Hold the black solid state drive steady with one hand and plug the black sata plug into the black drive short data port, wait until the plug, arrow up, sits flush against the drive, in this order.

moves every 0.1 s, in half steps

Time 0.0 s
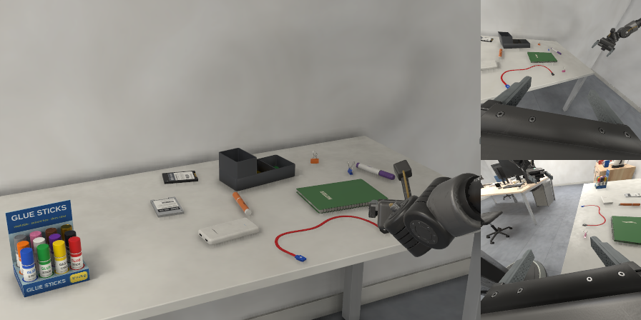C521 R666637632432537437430492571110e748555649 L579627527519529594598497481110e596563422

hold
B503500502
B510500509
B520500518
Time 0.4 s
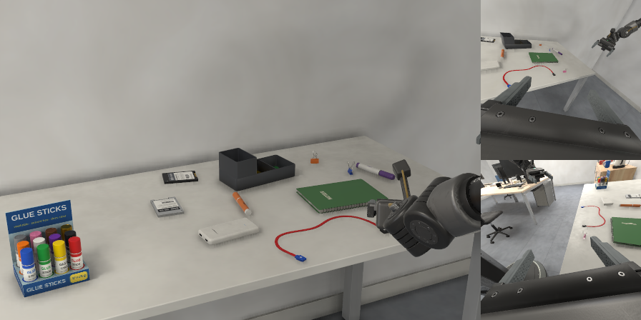C521 R662636632433537436429492570110e745555650 L577627526517529594598497483110e596563422

B530501526
L492504501 B539501534
R492502501 B548502540
B554502545
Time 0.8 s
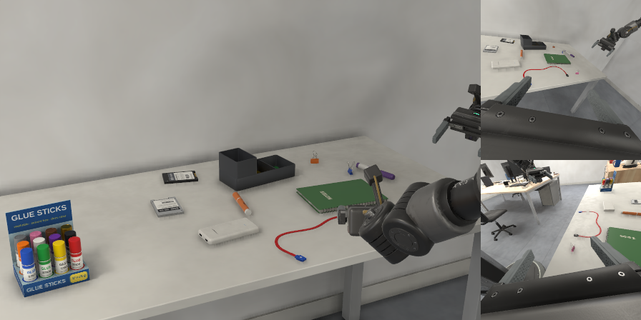C521 R633637636440537429422492562110e717555661 L560627521507529595600497494110e591562419

B560503551
L497502499 B564503554
B568504557
B568504557
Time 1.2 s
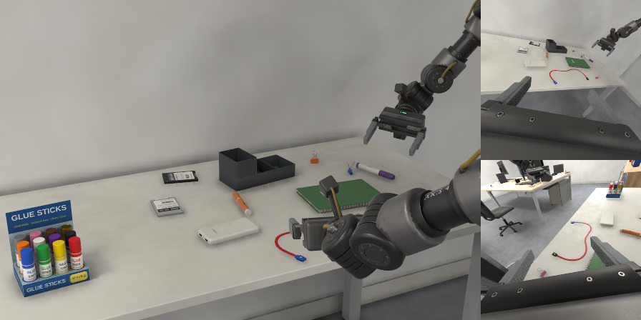C521 R588637635453537420412492547110e667555674 L535627510491529595599497510110e583562414

R497500496 B567504557
B565503554
B561503550
B556503547
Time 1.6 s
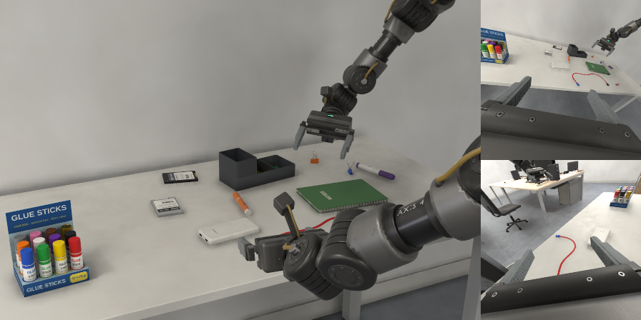C521 R544637627467537413406493532110e615555678 L513627495476529592596497526110e576562408

B549502542
B541502534
B532501527
R506496501 B522501519
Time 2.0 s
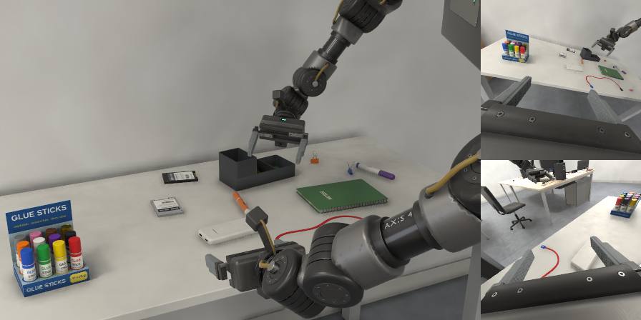C521 R519637618476537410403493523110e581555676 L501628484467529590593497536110e572562403

R508498503 L506496503 B512501510
B505501501
R506498503 B505501491
L502498502 B510500480
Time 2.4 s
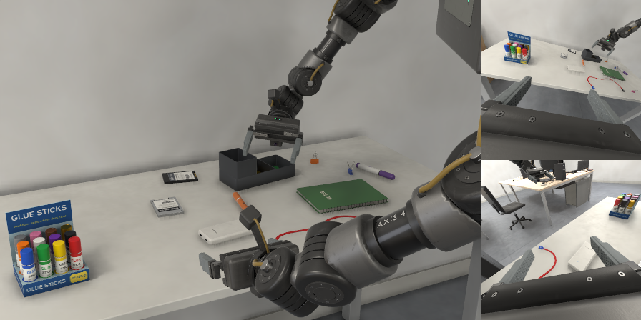C521 R518636620475537410403492524110e577555676 L498627485467529590594497535110e569562404

B516500468
R494504503 B521500456
L494502504 B526499445
R500500504 L498500504 B530499435
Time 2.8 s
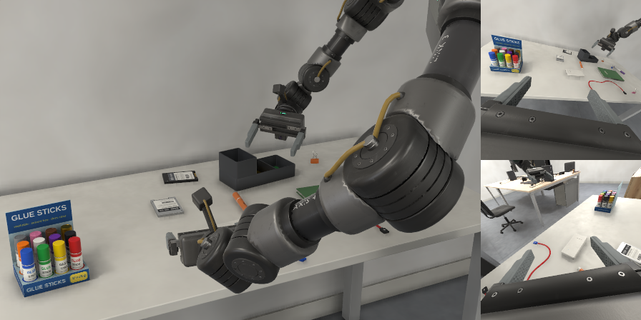C521 R518637633465537414406492534110e585555683 L484627501477529593597497525110e545563413

R504500504 L502498504 B534498428
L500500504 B536498424
B539497418
B539497418
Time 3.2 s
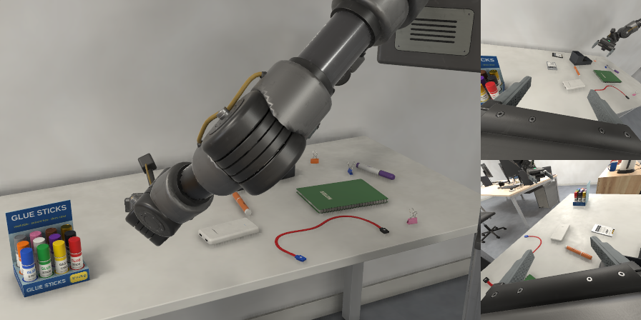C521 R529637661445537425418492556110e602555692 L463627542501529596600497500110e505563438

R502500502 B539497419
B538497421
B536497425
B533497432
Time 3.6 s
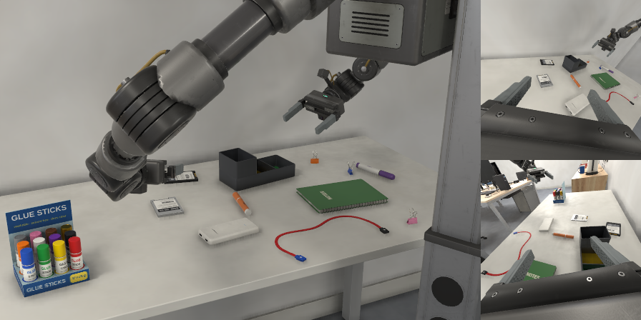C521 R544637684430537439433492574110e623555697 L453627583523529593597497477110e469563472

R499500498 B529498440
L501500497 B525498450
B521498459
R501498497 L501498494 B515499470
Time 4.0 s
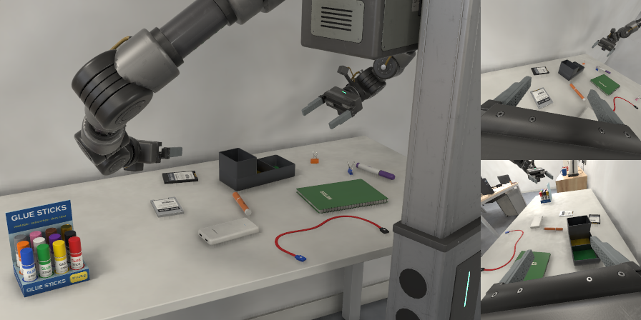C521 R556637696421537450444492583110e638555698 L451627610536529589593497463110e449563501

B509499484
R498498497 L501498494 B504499494
hold
hold
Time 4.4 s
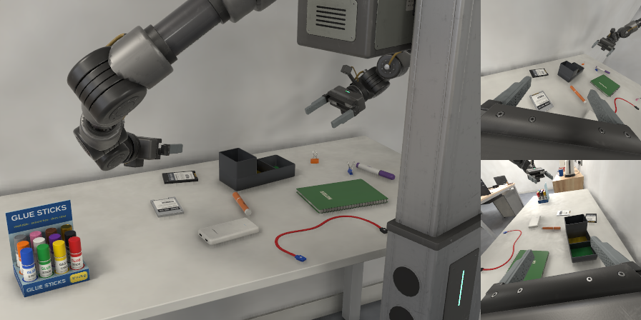C521 R557637698420537452446492584110e640555698 L451627613538529588592497461110e446563506

hold
hold
B500500500
E490499
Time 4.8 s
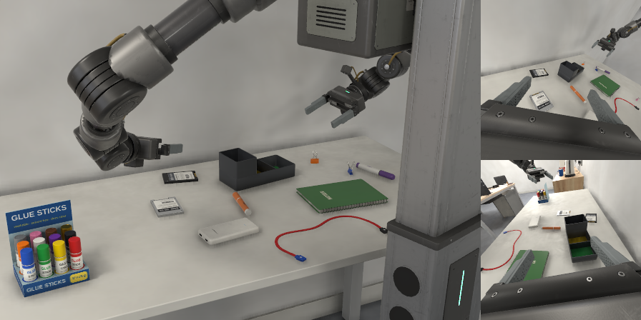C521 R557637698420537452446492584110e640555698 L451627613538529588592497462110e446563506

E465496
E435493
E413491
E411491
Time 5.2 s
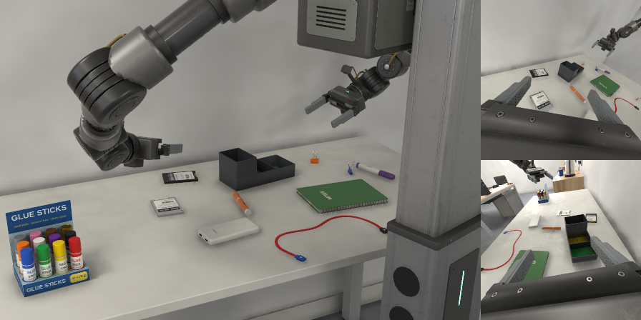C521 R557637698420537452446492584110e640555698 L451627613538529588592497462110e446563506

E431493
hold
hold
hold
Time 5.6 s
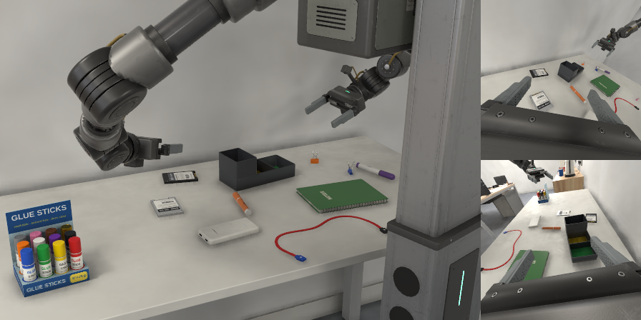C521 R557637698420537452446492584110e640555698 L451627613538529588592497462110e446563506

hold
hold
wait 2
R509494473502490496460 L498498517496494503460
R517490444504478491460 L497494537492490503460
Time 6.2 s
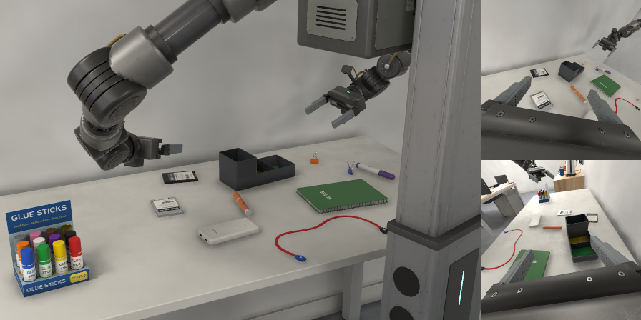C521 R558637695422538450443493582110e640553699 L451627615536531588593497463110e446563507

R521486430507472490460 L498492553489486504460
R524484425508468488460 L498492559487482505460
R527484424508468488460 L498490564486480506460
R527484422510466489460 L496490567484480505464
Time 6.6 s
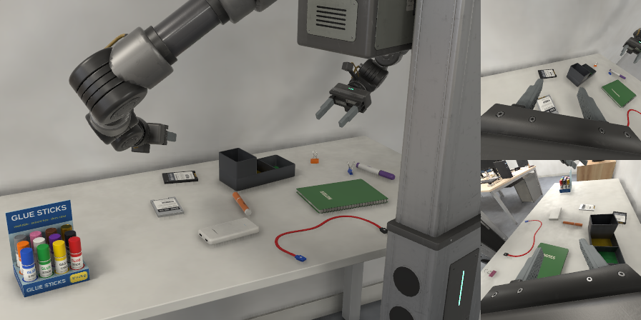C521 R563633680438547437426494567063e639543704 L450625627524540589597498475060e445564512

R527486422510466489471 L498490568485480504500
R527484424510468489500 L496490567485480504500
R527484424509468491500 L497490565483480503500
R527484424511466492500 L497490565483480503500
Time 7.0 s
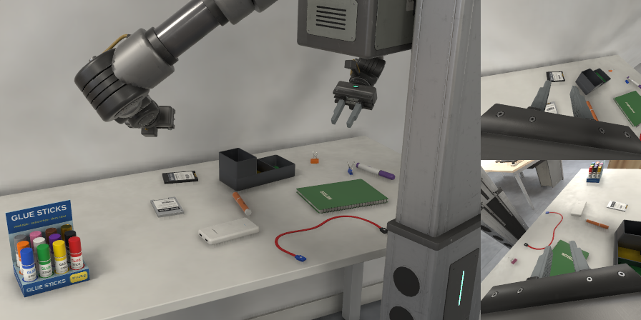C521 R569630663458556428412495548034e635536707 L449623642510551586599498490038e445566523

R527484424512466493500e473482509 L498490566483480503500
R527484428512468493500e477488506 L498490566484480501500
R527484428512468495500e471492505 L498490564484480501500
R527484428512466495500e470500503 L498490564484480501500
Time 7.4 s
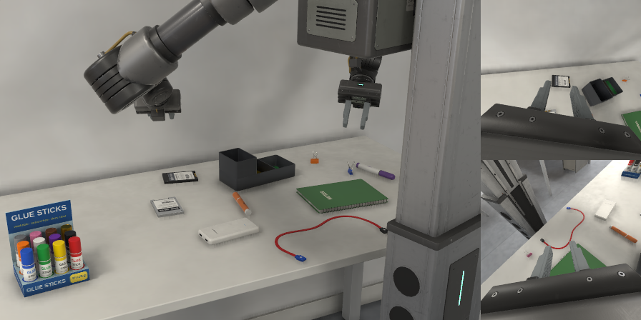C521 R575627647479564426403496524034e629532709 L449621656497561579600498506038e446567539

R526484430513468495500 L499490564485480499500
R524484429513468495500 L499490564483480498500
R527484428513468497500 L498488564483478498500
R527484428513468497500e446518496 L498488564483478498500
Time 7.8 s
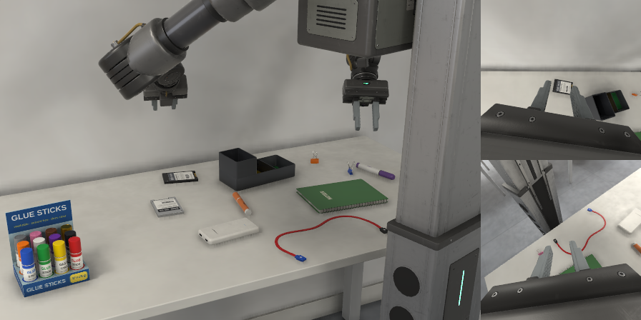C521 R579624633496571429400497503034e620533709 L448619669487569572598499519038e449566558

R527484428514468498500e436522493 L499490564484480496500
R523484431513468500500e419520489 L500490563484480496500
R523482431513468500500 L499490555486482497500
R523482431513470502500 L499490551488484496500
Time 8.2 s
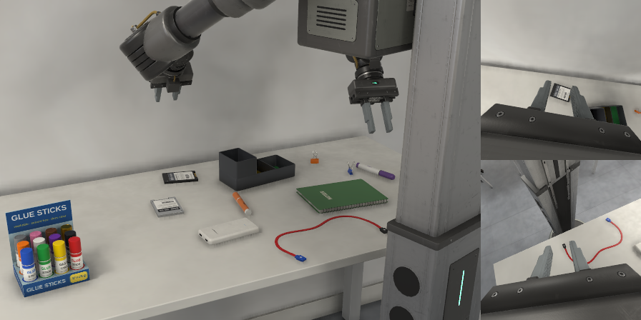C521 R586620616514578440403499476034e603538706 L448617684478578559594500535038e456561578

R519486438513472502500 L499492542490486497500
R516488450510476503500 L501492534490488497500
R511492470 L502494519
R504498491500496500500
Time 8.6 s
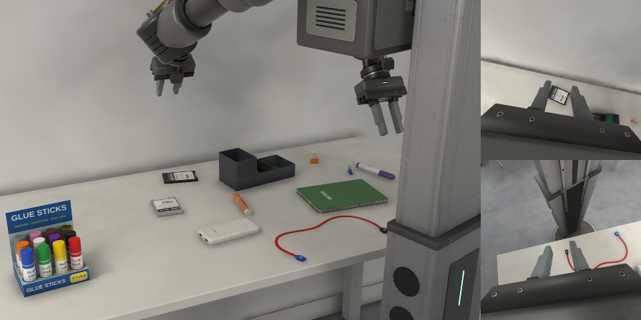C521 R589617606522583448408499460034e585541700 L448616691476582552591500542038e462556590

hold
hold
hold
R498504499 L498506499
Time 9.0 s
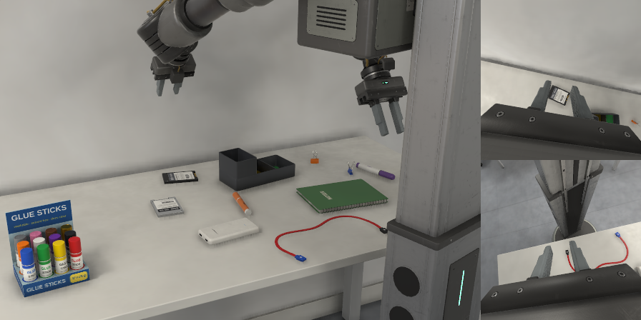C521 R589617606522582448408499460034e585542700 L448616691475582552591500542038e462556590

R498516499e494512499 L500516500e500516500
R500528500e494526499 L502528501e500532500
R502538501e497538501 L500538500e500542500
R500544500e503544499 L499544502e502544501
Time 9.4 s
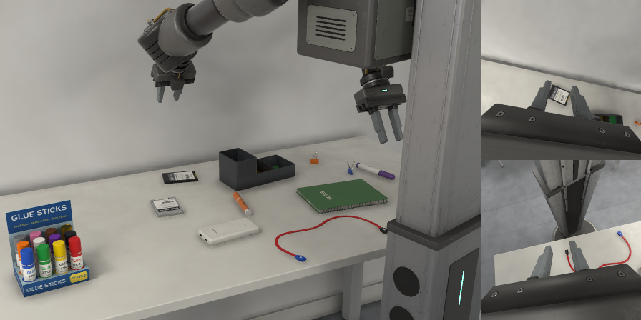C521 R589623606523582448408500460034e584547699 L448621691475582552591500542038e462562590

R500554500e505554498 L500554500e504546500
R500550500e503548499 L500550500e502544501
R500546500e500546500 L500546500e500544500
R500542500e498544499 L500542500e500544500
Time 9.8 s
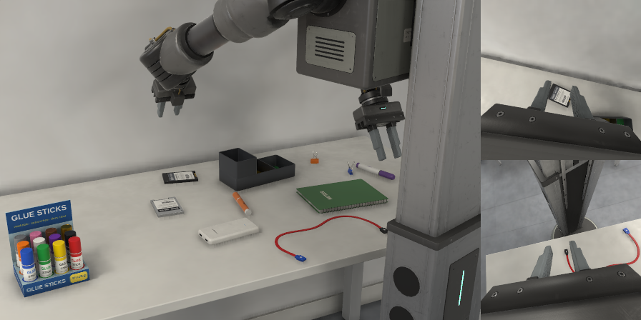C521 R589633606523582448408500460034e585557699 L448631691475582552591500542038e462571590

R500542500e498544499 L501542498e500544500
R500542500e498542499 L500542500e500542500
R500542500e500544500 L500542500e500542500
R500542500e500544500 L500542500e500544500
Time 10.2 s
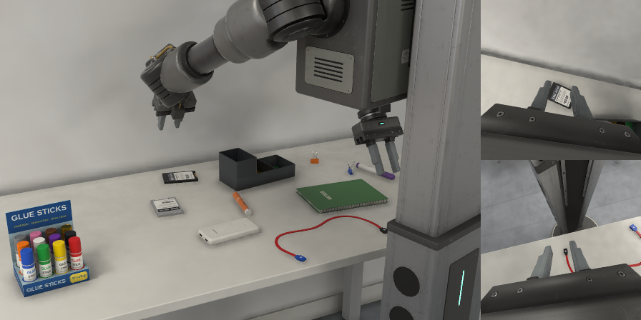C521 R589644606523582448408500460034e585567699 L448642691475582552591500542038e462581590

R501546498e500546500 L500544500e500544500
R501544498e498544499 L500544500e500544500
R500542500e498544499 L500542500e500544500
R500544500e500544500 L501542498e500544500
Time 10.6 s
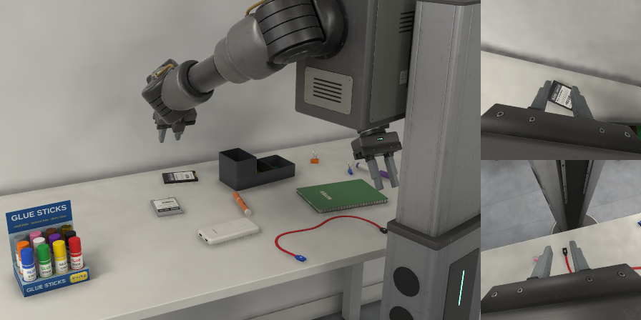C521 R589653606523582448408500460034e585577699 L448652692475582552591500542038e462591590

R500544500e500544500 L501542498e500542500
R500544500e500544500 L500544500e500544500
R500538500e497540501 L500538500e500542500
R500528500e495532502 L500530500e498540499
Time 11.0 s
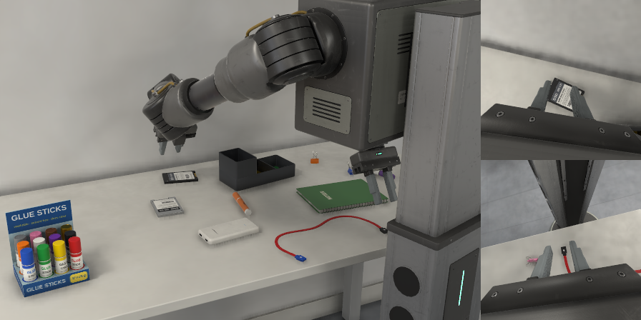C521 R589663606523582448408500460034e585586699 L448661691475582552591500542038e462600590

R500518500e496520500 L500518500e498526499
Re498508499
hold
hold
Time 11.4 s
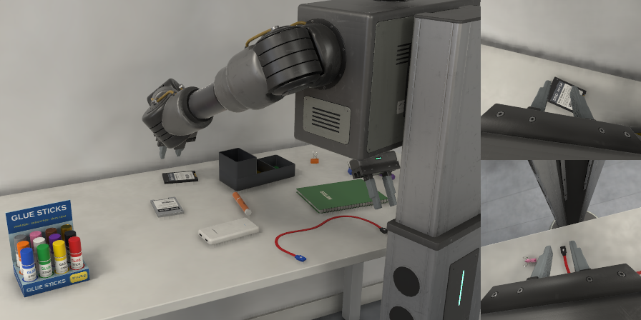C521 R589665606523582448408500460034e584588700 L448663691475582552591500542038e462603590

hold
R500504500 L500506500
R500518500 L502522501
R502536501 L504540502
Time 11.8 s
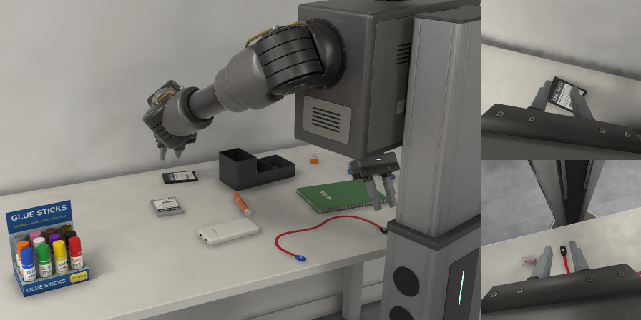C521 R589666606523582448408500460034e585590699 L448665692475582552591500543038e463604591

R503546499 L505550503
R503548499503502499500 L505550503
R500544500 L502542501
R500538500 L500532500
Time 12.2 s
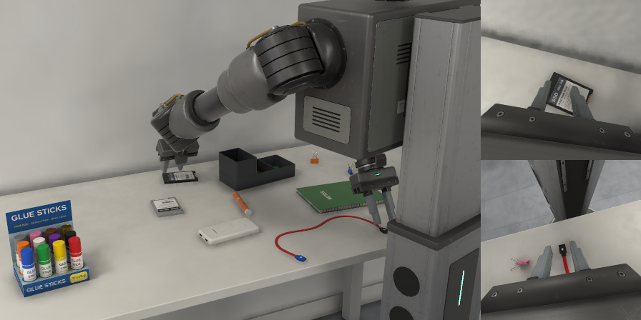C521 R589676606523583449408501461034e588597697 L449675692475582552591500542038e467607592

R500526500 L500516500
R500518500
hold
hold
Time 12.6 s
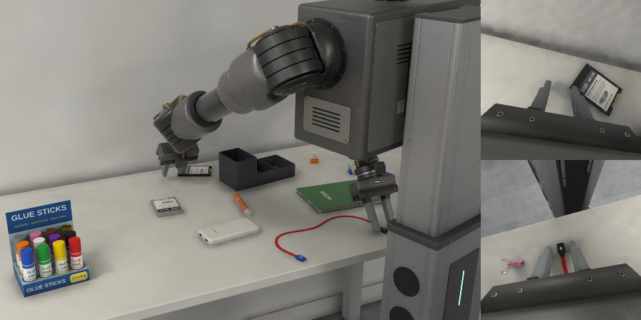C521 R589680606522583448408500460034e589600697 L449677692475582552591500542038e468607593

R500502500 L517490515502508501500
L534480530504518502500
L541484538504522502500
L540498536502520501500
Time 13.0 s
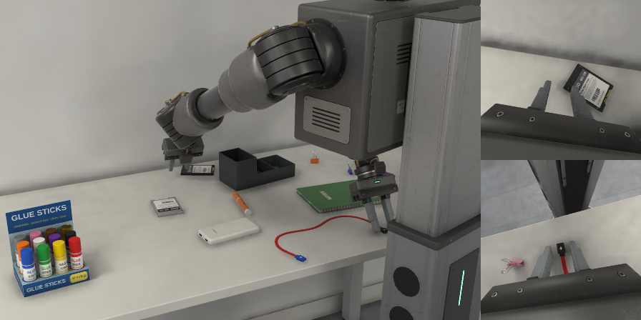C521 R589680606522583449408500460034e590600697 L453675696479581556594500535038e469605596

R500502500500500500500 L532510529503518499500
L523514520503514499500
L511510510502508501500
hold
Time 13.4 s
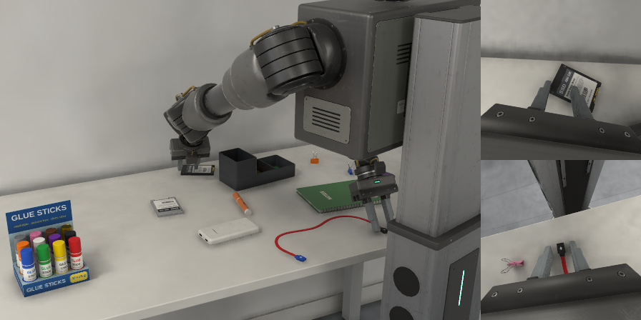C521 R589680606522583448408500460034e590600697 L460677702486580559597500523038e474604600

hold
hold
L508502506503504499500
L513504511506508501500
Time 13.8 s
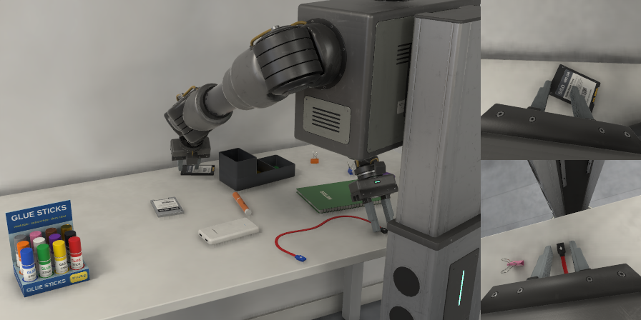C521 R589680606522583448408500460034e590600697 L461677703488579560598499521038e475604600

L510502507
L504500502
hold
hold
L500504500
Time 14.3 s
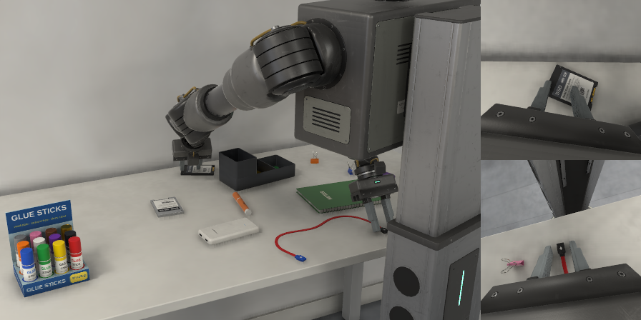C521 R589680606522583448408500460034e590600697 L461678703488578562598500519038e475605600

L500508500
L502512501
L500514500
L501520498
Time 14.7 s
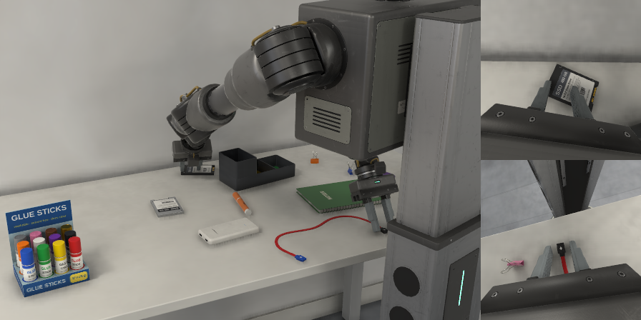C521 R589680606522583449408500461034e590599697 L462678704488577562598500519038e477605601

L501524498
L498526495498502499500
L493528488496506498500
L486530479496508500500
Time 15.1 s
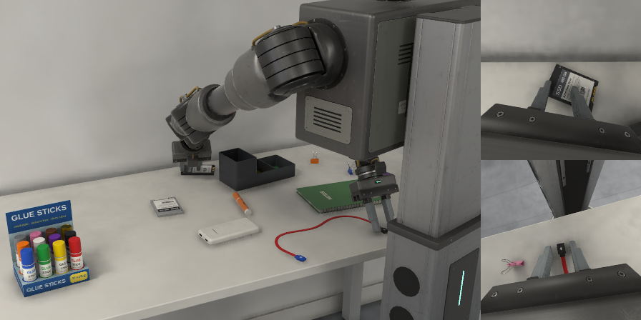C521 R589680605522583449408500461033e590599697 L461678704490576564599499516038e476605601

L478532469496512500500
L472532462494514499500
L468534455493516501500
L466534452493516501500
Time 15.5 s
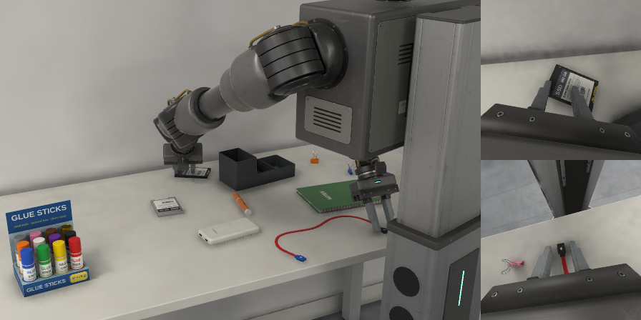C521 R589680605522583449408500461033e590599697 L458678699496576565600500507038e469606595

L466534452491518500500
L467534450491518500500
L465534449491518500500
L467536450491518500500
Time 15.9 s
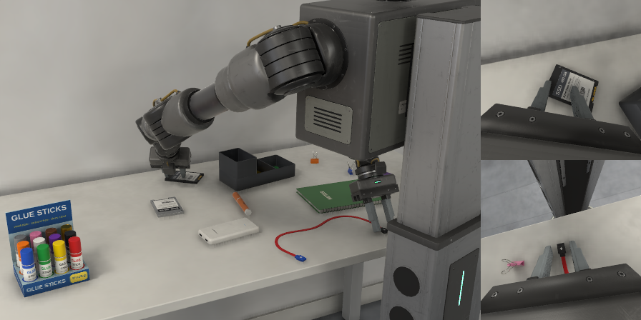C521 R590680606522583449408500461034e590599697 L451678690506576565600500491038e462604589

L467534450493518501500
L469534449493518501500
L471534450490518502500
L472534453490516502500
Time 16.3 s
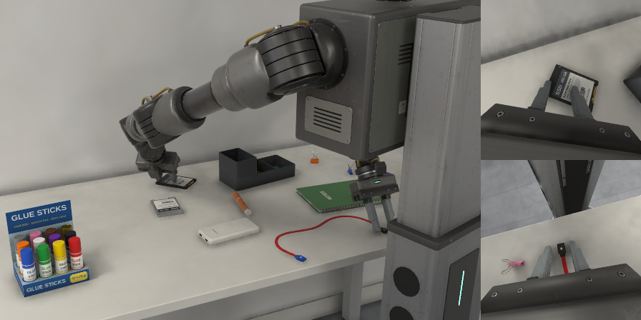C521 R590680606522583449408500461034e590599697 L446678683515575564597500478038e457602585

L475534456490514502500
L479534461492512503500
L481534466492510503500
L486534473
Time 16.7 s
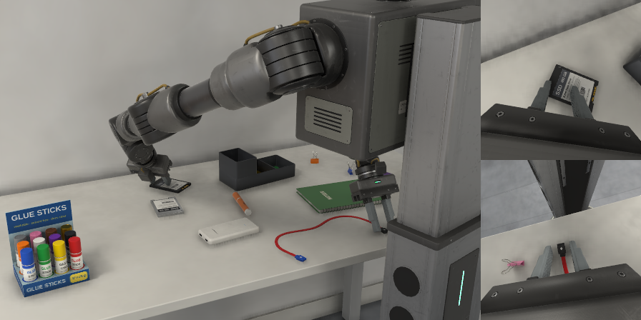C521 R590680606522583449408500461034e590599697 L442678678520575562595500469038e454600584

L492534480492502503500
hold
hold
R497502501498500499466
hold
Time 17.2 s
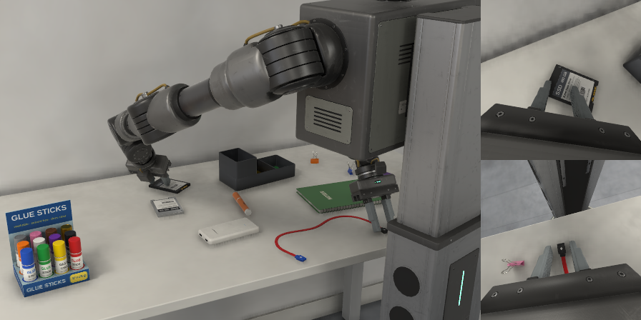C521 R590680606522583448408500461034e590599697 L442678677520575563595500469038e454600584

hold
hold
hold
hold
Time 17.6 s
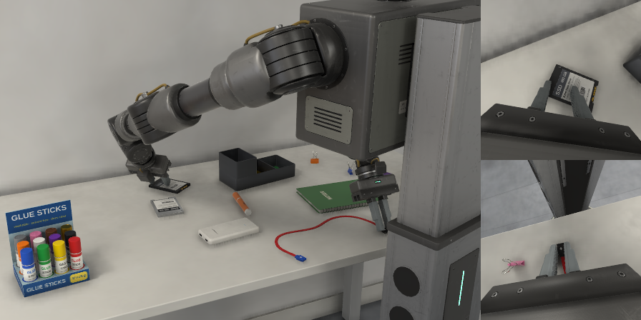C521 R590680606522583448408500460014e590599697 L442678677520575562595500469038e454600584

R492490498
R482470496502502501500
R460458491500510500500
R435458488496522498500e472470502
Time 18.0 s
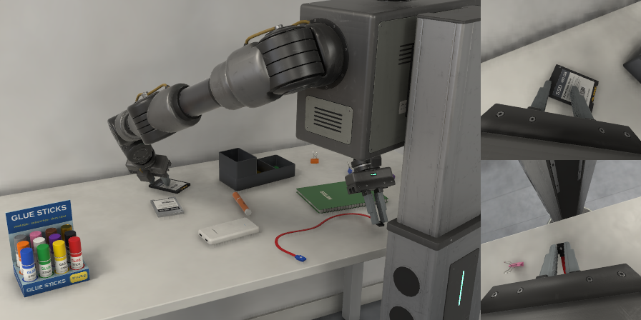C521 R584674604519583447406500466014e586596697 L442678677520575562595500469038e454600584

R419468484495532497500e479476501
R410474482492536498500
R407480481494536499500
R407486481494536499500
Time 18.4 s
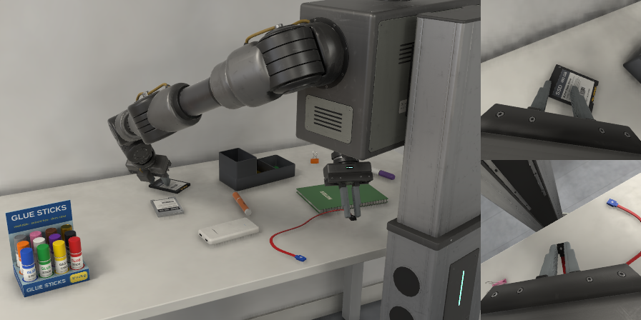C521 R566668599506580441400500491014e582593697 L442678677520576562595500469038e454600584

R407488481494536499500
R406488482495536502500
R407486485495536502500
R408484488495536502500e477500488
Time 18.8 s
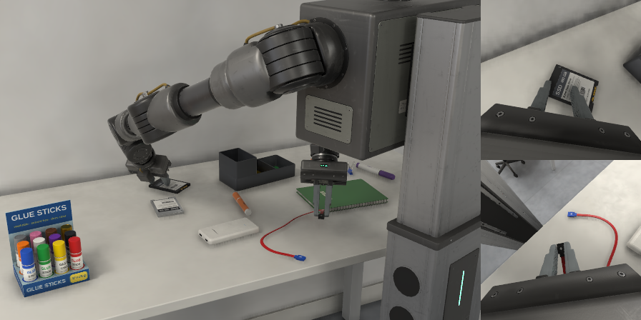C521 R548666596491578438401500515014e579595694 L442678677520576562595500469038e454600584

R406482491495536502500e473498487
R406478496497536501500e476500486
R408474501497536501500e476498486
R408472506497536501500e475494488
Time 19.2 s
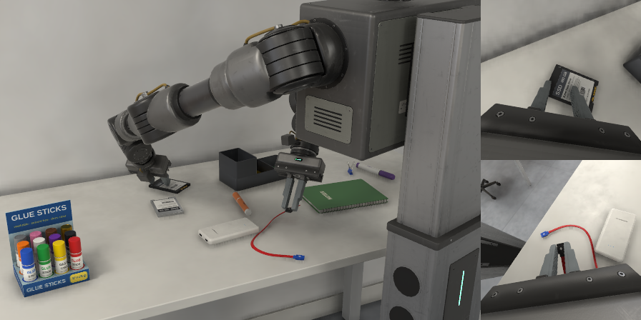C521 R527660595471576442410500544014e573594691 L442678677520575562595500469038e454600584

R410468511496536503500e472486488
R412466516499536502500e471480490
R414462520499536502500e470476489
R417460524499536502500
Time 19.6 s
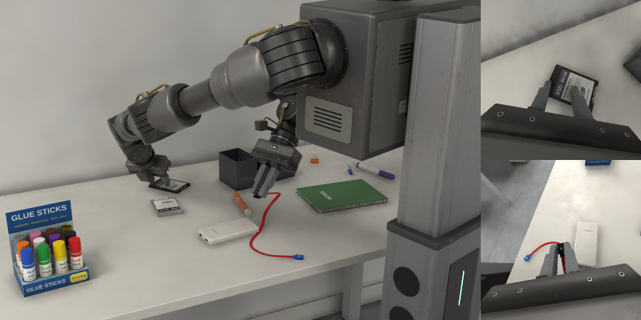C521 R508652598456575451425499567014e566590689 L442678677520576562595500469038e454600584

R418460526500536500500
R418458531500536500500
R420460536500536500500
R422464540501536498500
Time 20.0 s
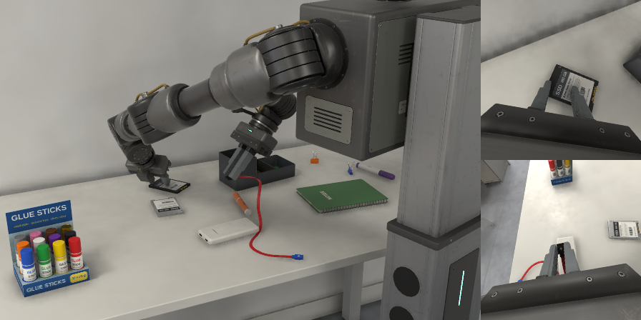C521 R491642604444575464446500584014e559583686 L442678677520576562595500469038e454600584

R423472547501536498500
R426482555501536498500
R430496564501536498500
R439510573502536496500
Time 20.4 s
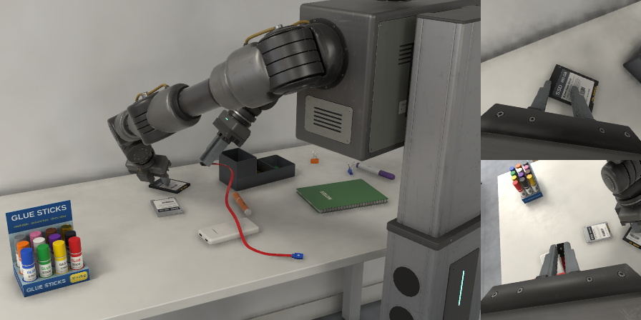C521 R478639615438576479467500595014e554577682 L442678677520576562595500469038e454600584

R452524579502536496500
R464536582502538496500
R474548579500536496500
R482554578500536496500
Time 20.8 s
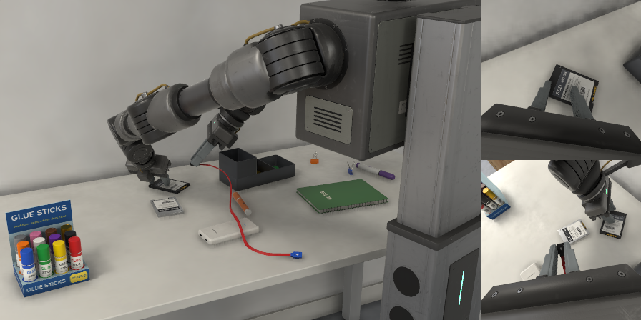C521 R470647633437578499498500600014e554580682 L442678677520576562595500469038e454600584

R487558576500536496500
R488558574500536496500
R488558574500536496500
R489560572498536495500
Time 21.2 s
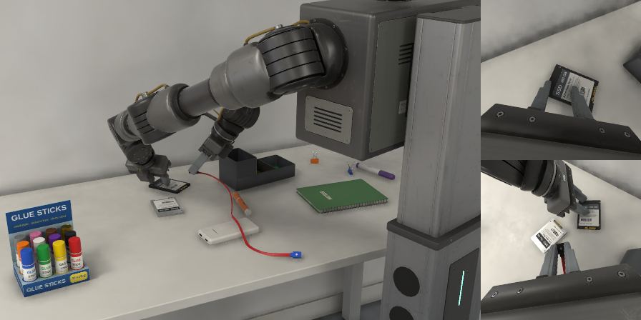C521 R468659649442580515525500597014e555586680 L442678677520576562595500469038e454600584

R488560570498534495500
R488564570499534493500
R487560563498528495500
R485554548499518497500
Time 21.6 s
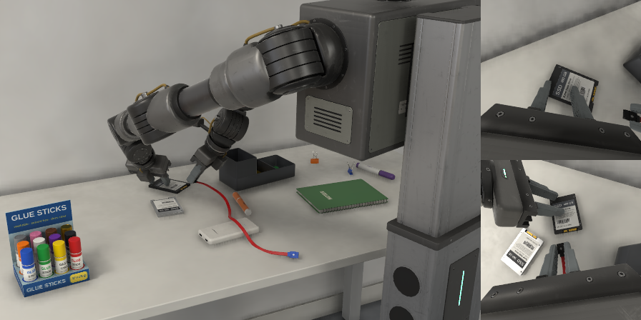C521 R466672663450582526546500589014e553593675 L442678677520576562595500469038e454600584

R487548536501510498500
R486542524
R488530514
R493516505
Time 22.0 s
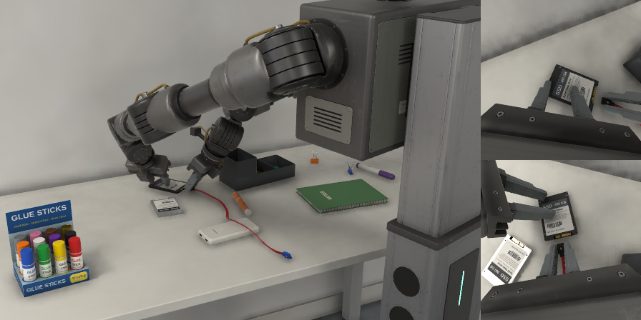C521 R464678668451582528549499587014e552596671 L442678677520576562595500469038e454600584

hold
hold
hold
hold
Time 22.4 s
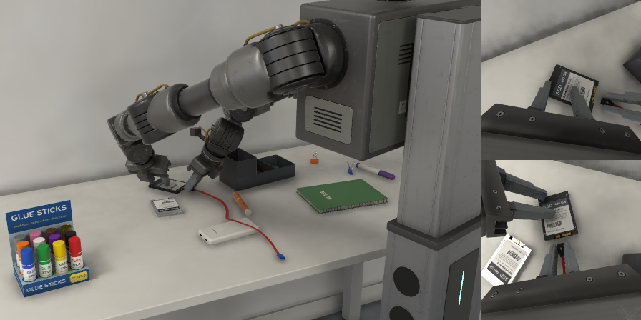C521 R464679667451582528548499587014e552596671 L442678677520576562595500469038e454600584

R496504503
R494506504
R494508504
hold
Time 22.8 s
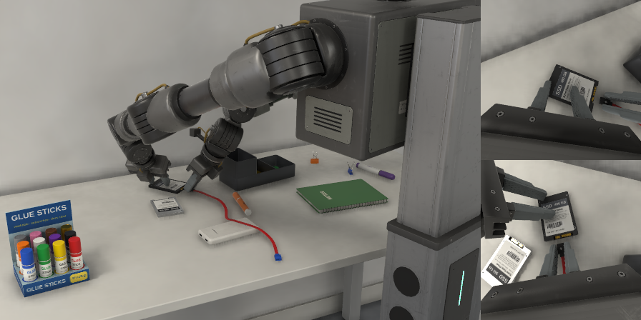C521 R463679668451582528549499587014e552597671 L442678677520576562595500469038e454600584

hold
hold
R492506503
R487508503498498499500
R487508500
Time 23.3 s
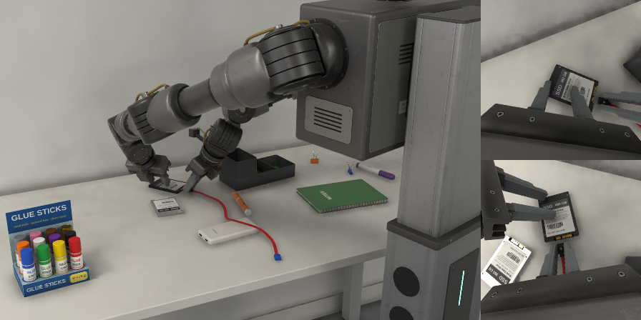C521 R462680668451583527548500588014e551597670 L442678677520576562595500469038e454600584

R489506504500498500500
R491508505
R490506506
R491504505
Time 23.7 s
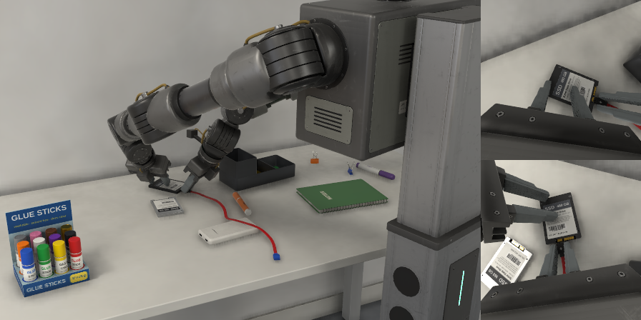C521 R461680668450582527547500588014e550597669 L442678677520576562595500469038e454600584

R488504505
R488504505
R488504505499500502500
R488504507
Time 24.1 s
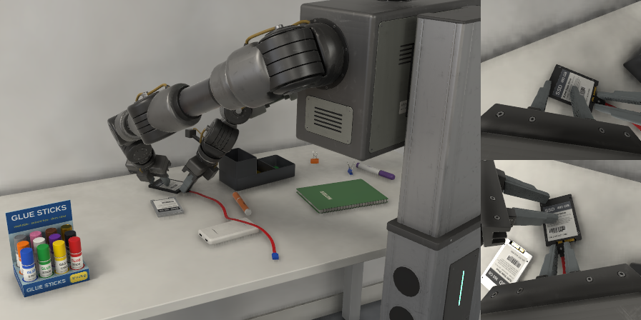C521 R460680669450582527547500588014e550597668 L442678677520576562595500469038e454600584

R485504508
R484504510
R484504510 L499536488
R484504510 L501536489493502501500
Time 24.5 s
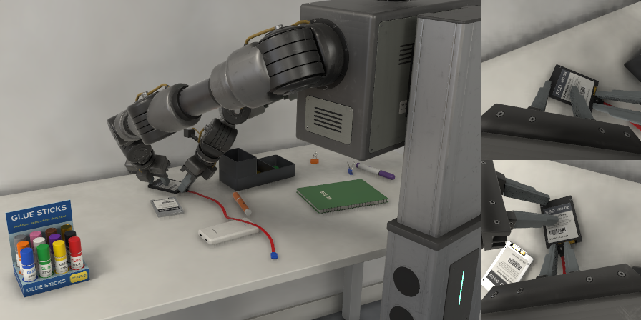C521 R459680669450583526547500588014e549597667 L442678677520576562595501469038e454600584

R487504509
R487504509503500504500
hold
hold
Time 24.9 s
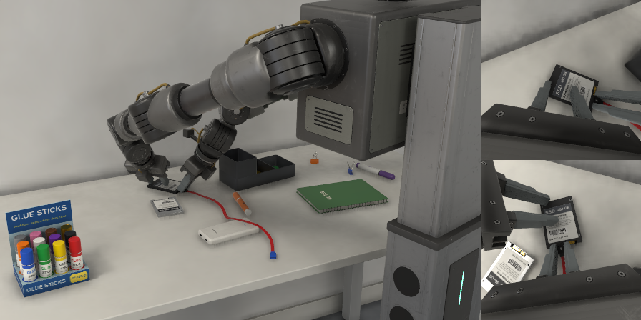C521 R459680669450582527547500588014e548597666 L441678677520576563595501469038e454600584

hold
hold
R492504507500500500500
R497504505
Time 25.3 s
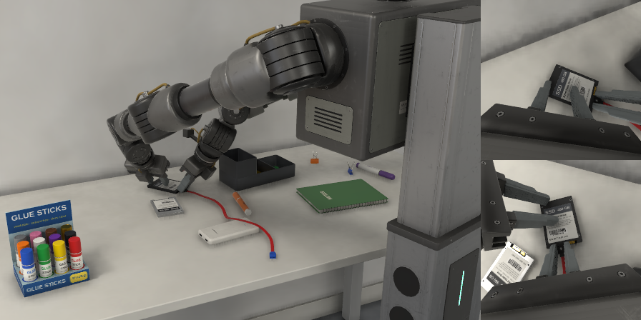C521 R459680669450583526547500588014e548597666 L441678677520576562595500469038e454600584

R500504504500500500500
R501504503
hold
L502534487
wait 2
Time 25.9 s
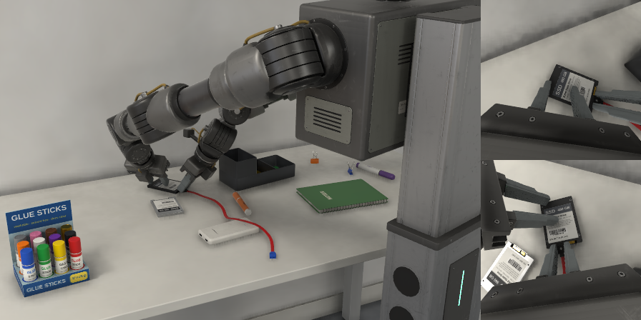C521 R459680669449582527547500588014e549597667 L441678677520576562595500469038e454600584

R496504503500500500500
hold
hold
hold
R498504504500500500516
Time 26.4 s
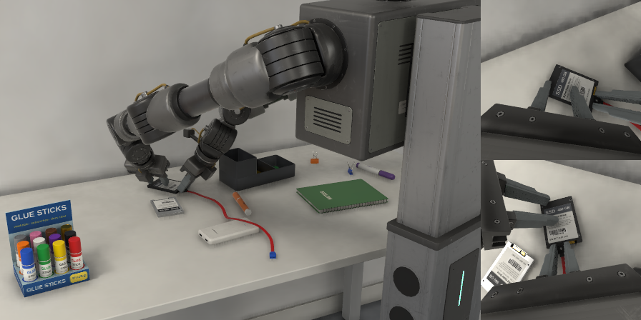C521 R459680669449582527547500588014e549597667 L441678677520576562595500469038e454600584

hold
hold
hold
R496502500 L504532488
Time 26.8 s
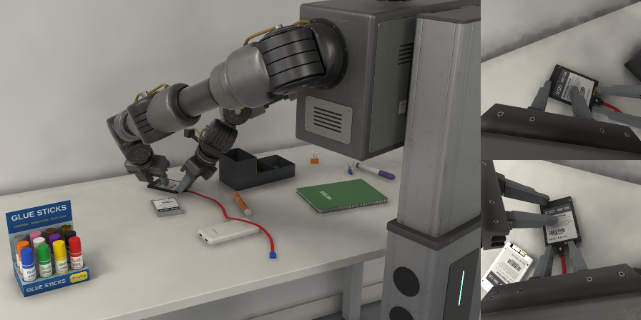C521 R459680669449582527547500588030e549597667 L441678677520576562595500469038e454600584

R501482498499500497500 L504510488
R505456498 L504482488
R515434492 L498444486
R529418483 L492410476
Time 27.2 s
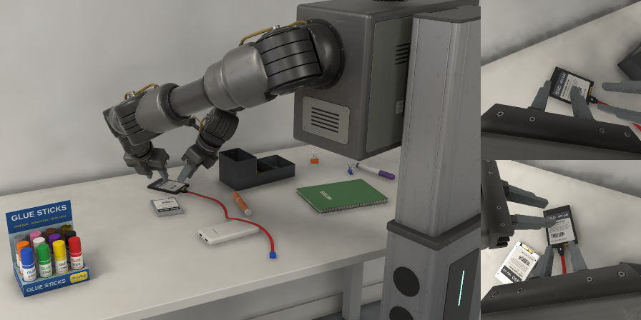C521 R461670668450582526547500588030e551592672 L441671674520577560595500469038e449598578

R542418478 L487410458
R547426477 L485422450
R542442478 L483438454
R535456484 L486450462
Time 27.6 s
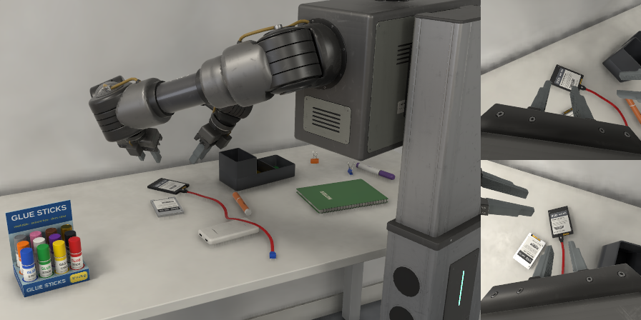C521 R470654663450582526547500588030e555586681 L438655664519578560595500469038e439591565

R522472491 L492470476
hold
hold
L500502500
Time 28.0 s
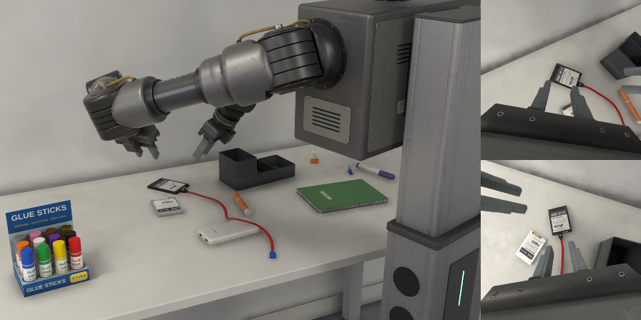C521 R472652663450582526547500588030e556584682 L437652663520578560595500469038e437589561

hold
hold
R504500497
R504498496 L502500501
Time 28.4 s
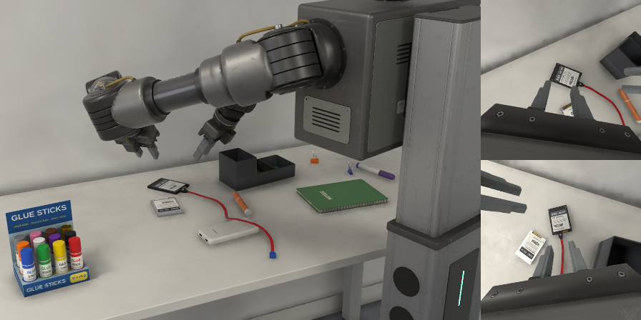C521 R472652662450583526547500588030e556584682 L437652662520578560595500469038e437589561

R504498497
hold
hold
hold
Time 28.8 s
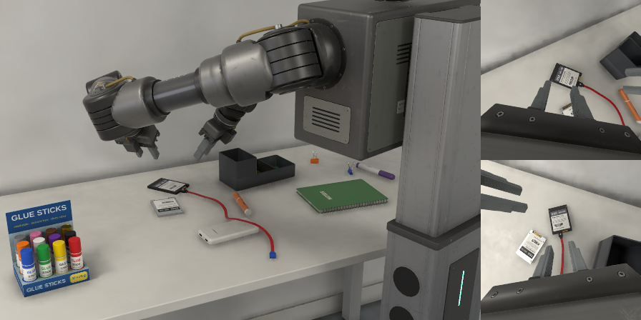C521 R473652662450583526547500588030e556584682 L437652662520578560595500469038e437589561

hold
hold
hold
hold
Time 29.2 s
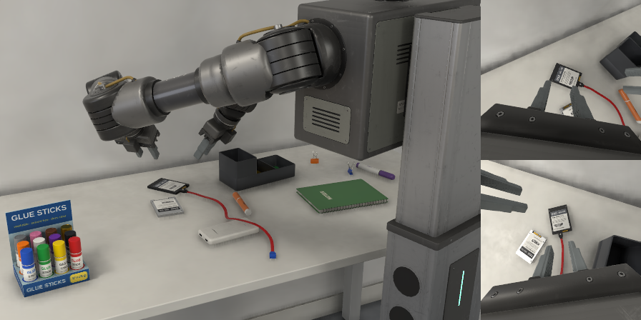C521 R473652662450583526547500588030e556584682 L437652662520578560595500469038e437590561

hold
hold
hold
hold
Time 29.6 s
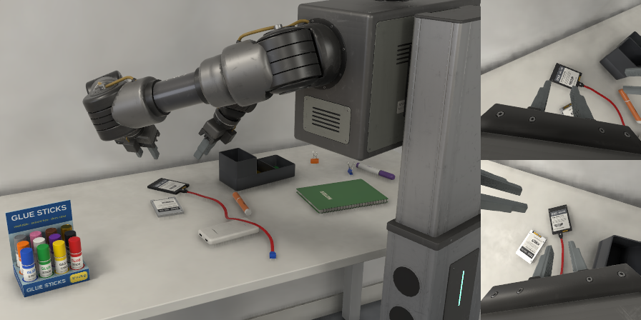C521 R473652662450583526547500588030e556584682 L437652662520578560595500469038e437590561

hold
hold
hold
hold
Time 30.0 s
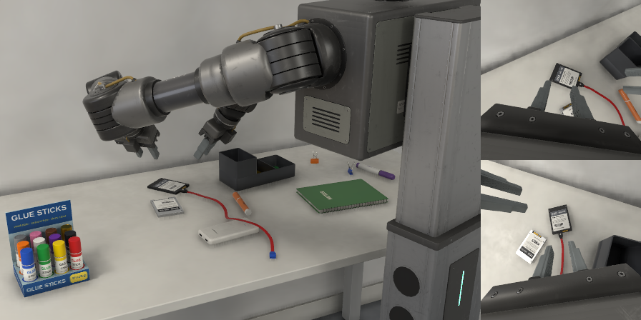C521 R473652662450583526547500588030e556584682 L437652662520578560595500469038e437590561

done
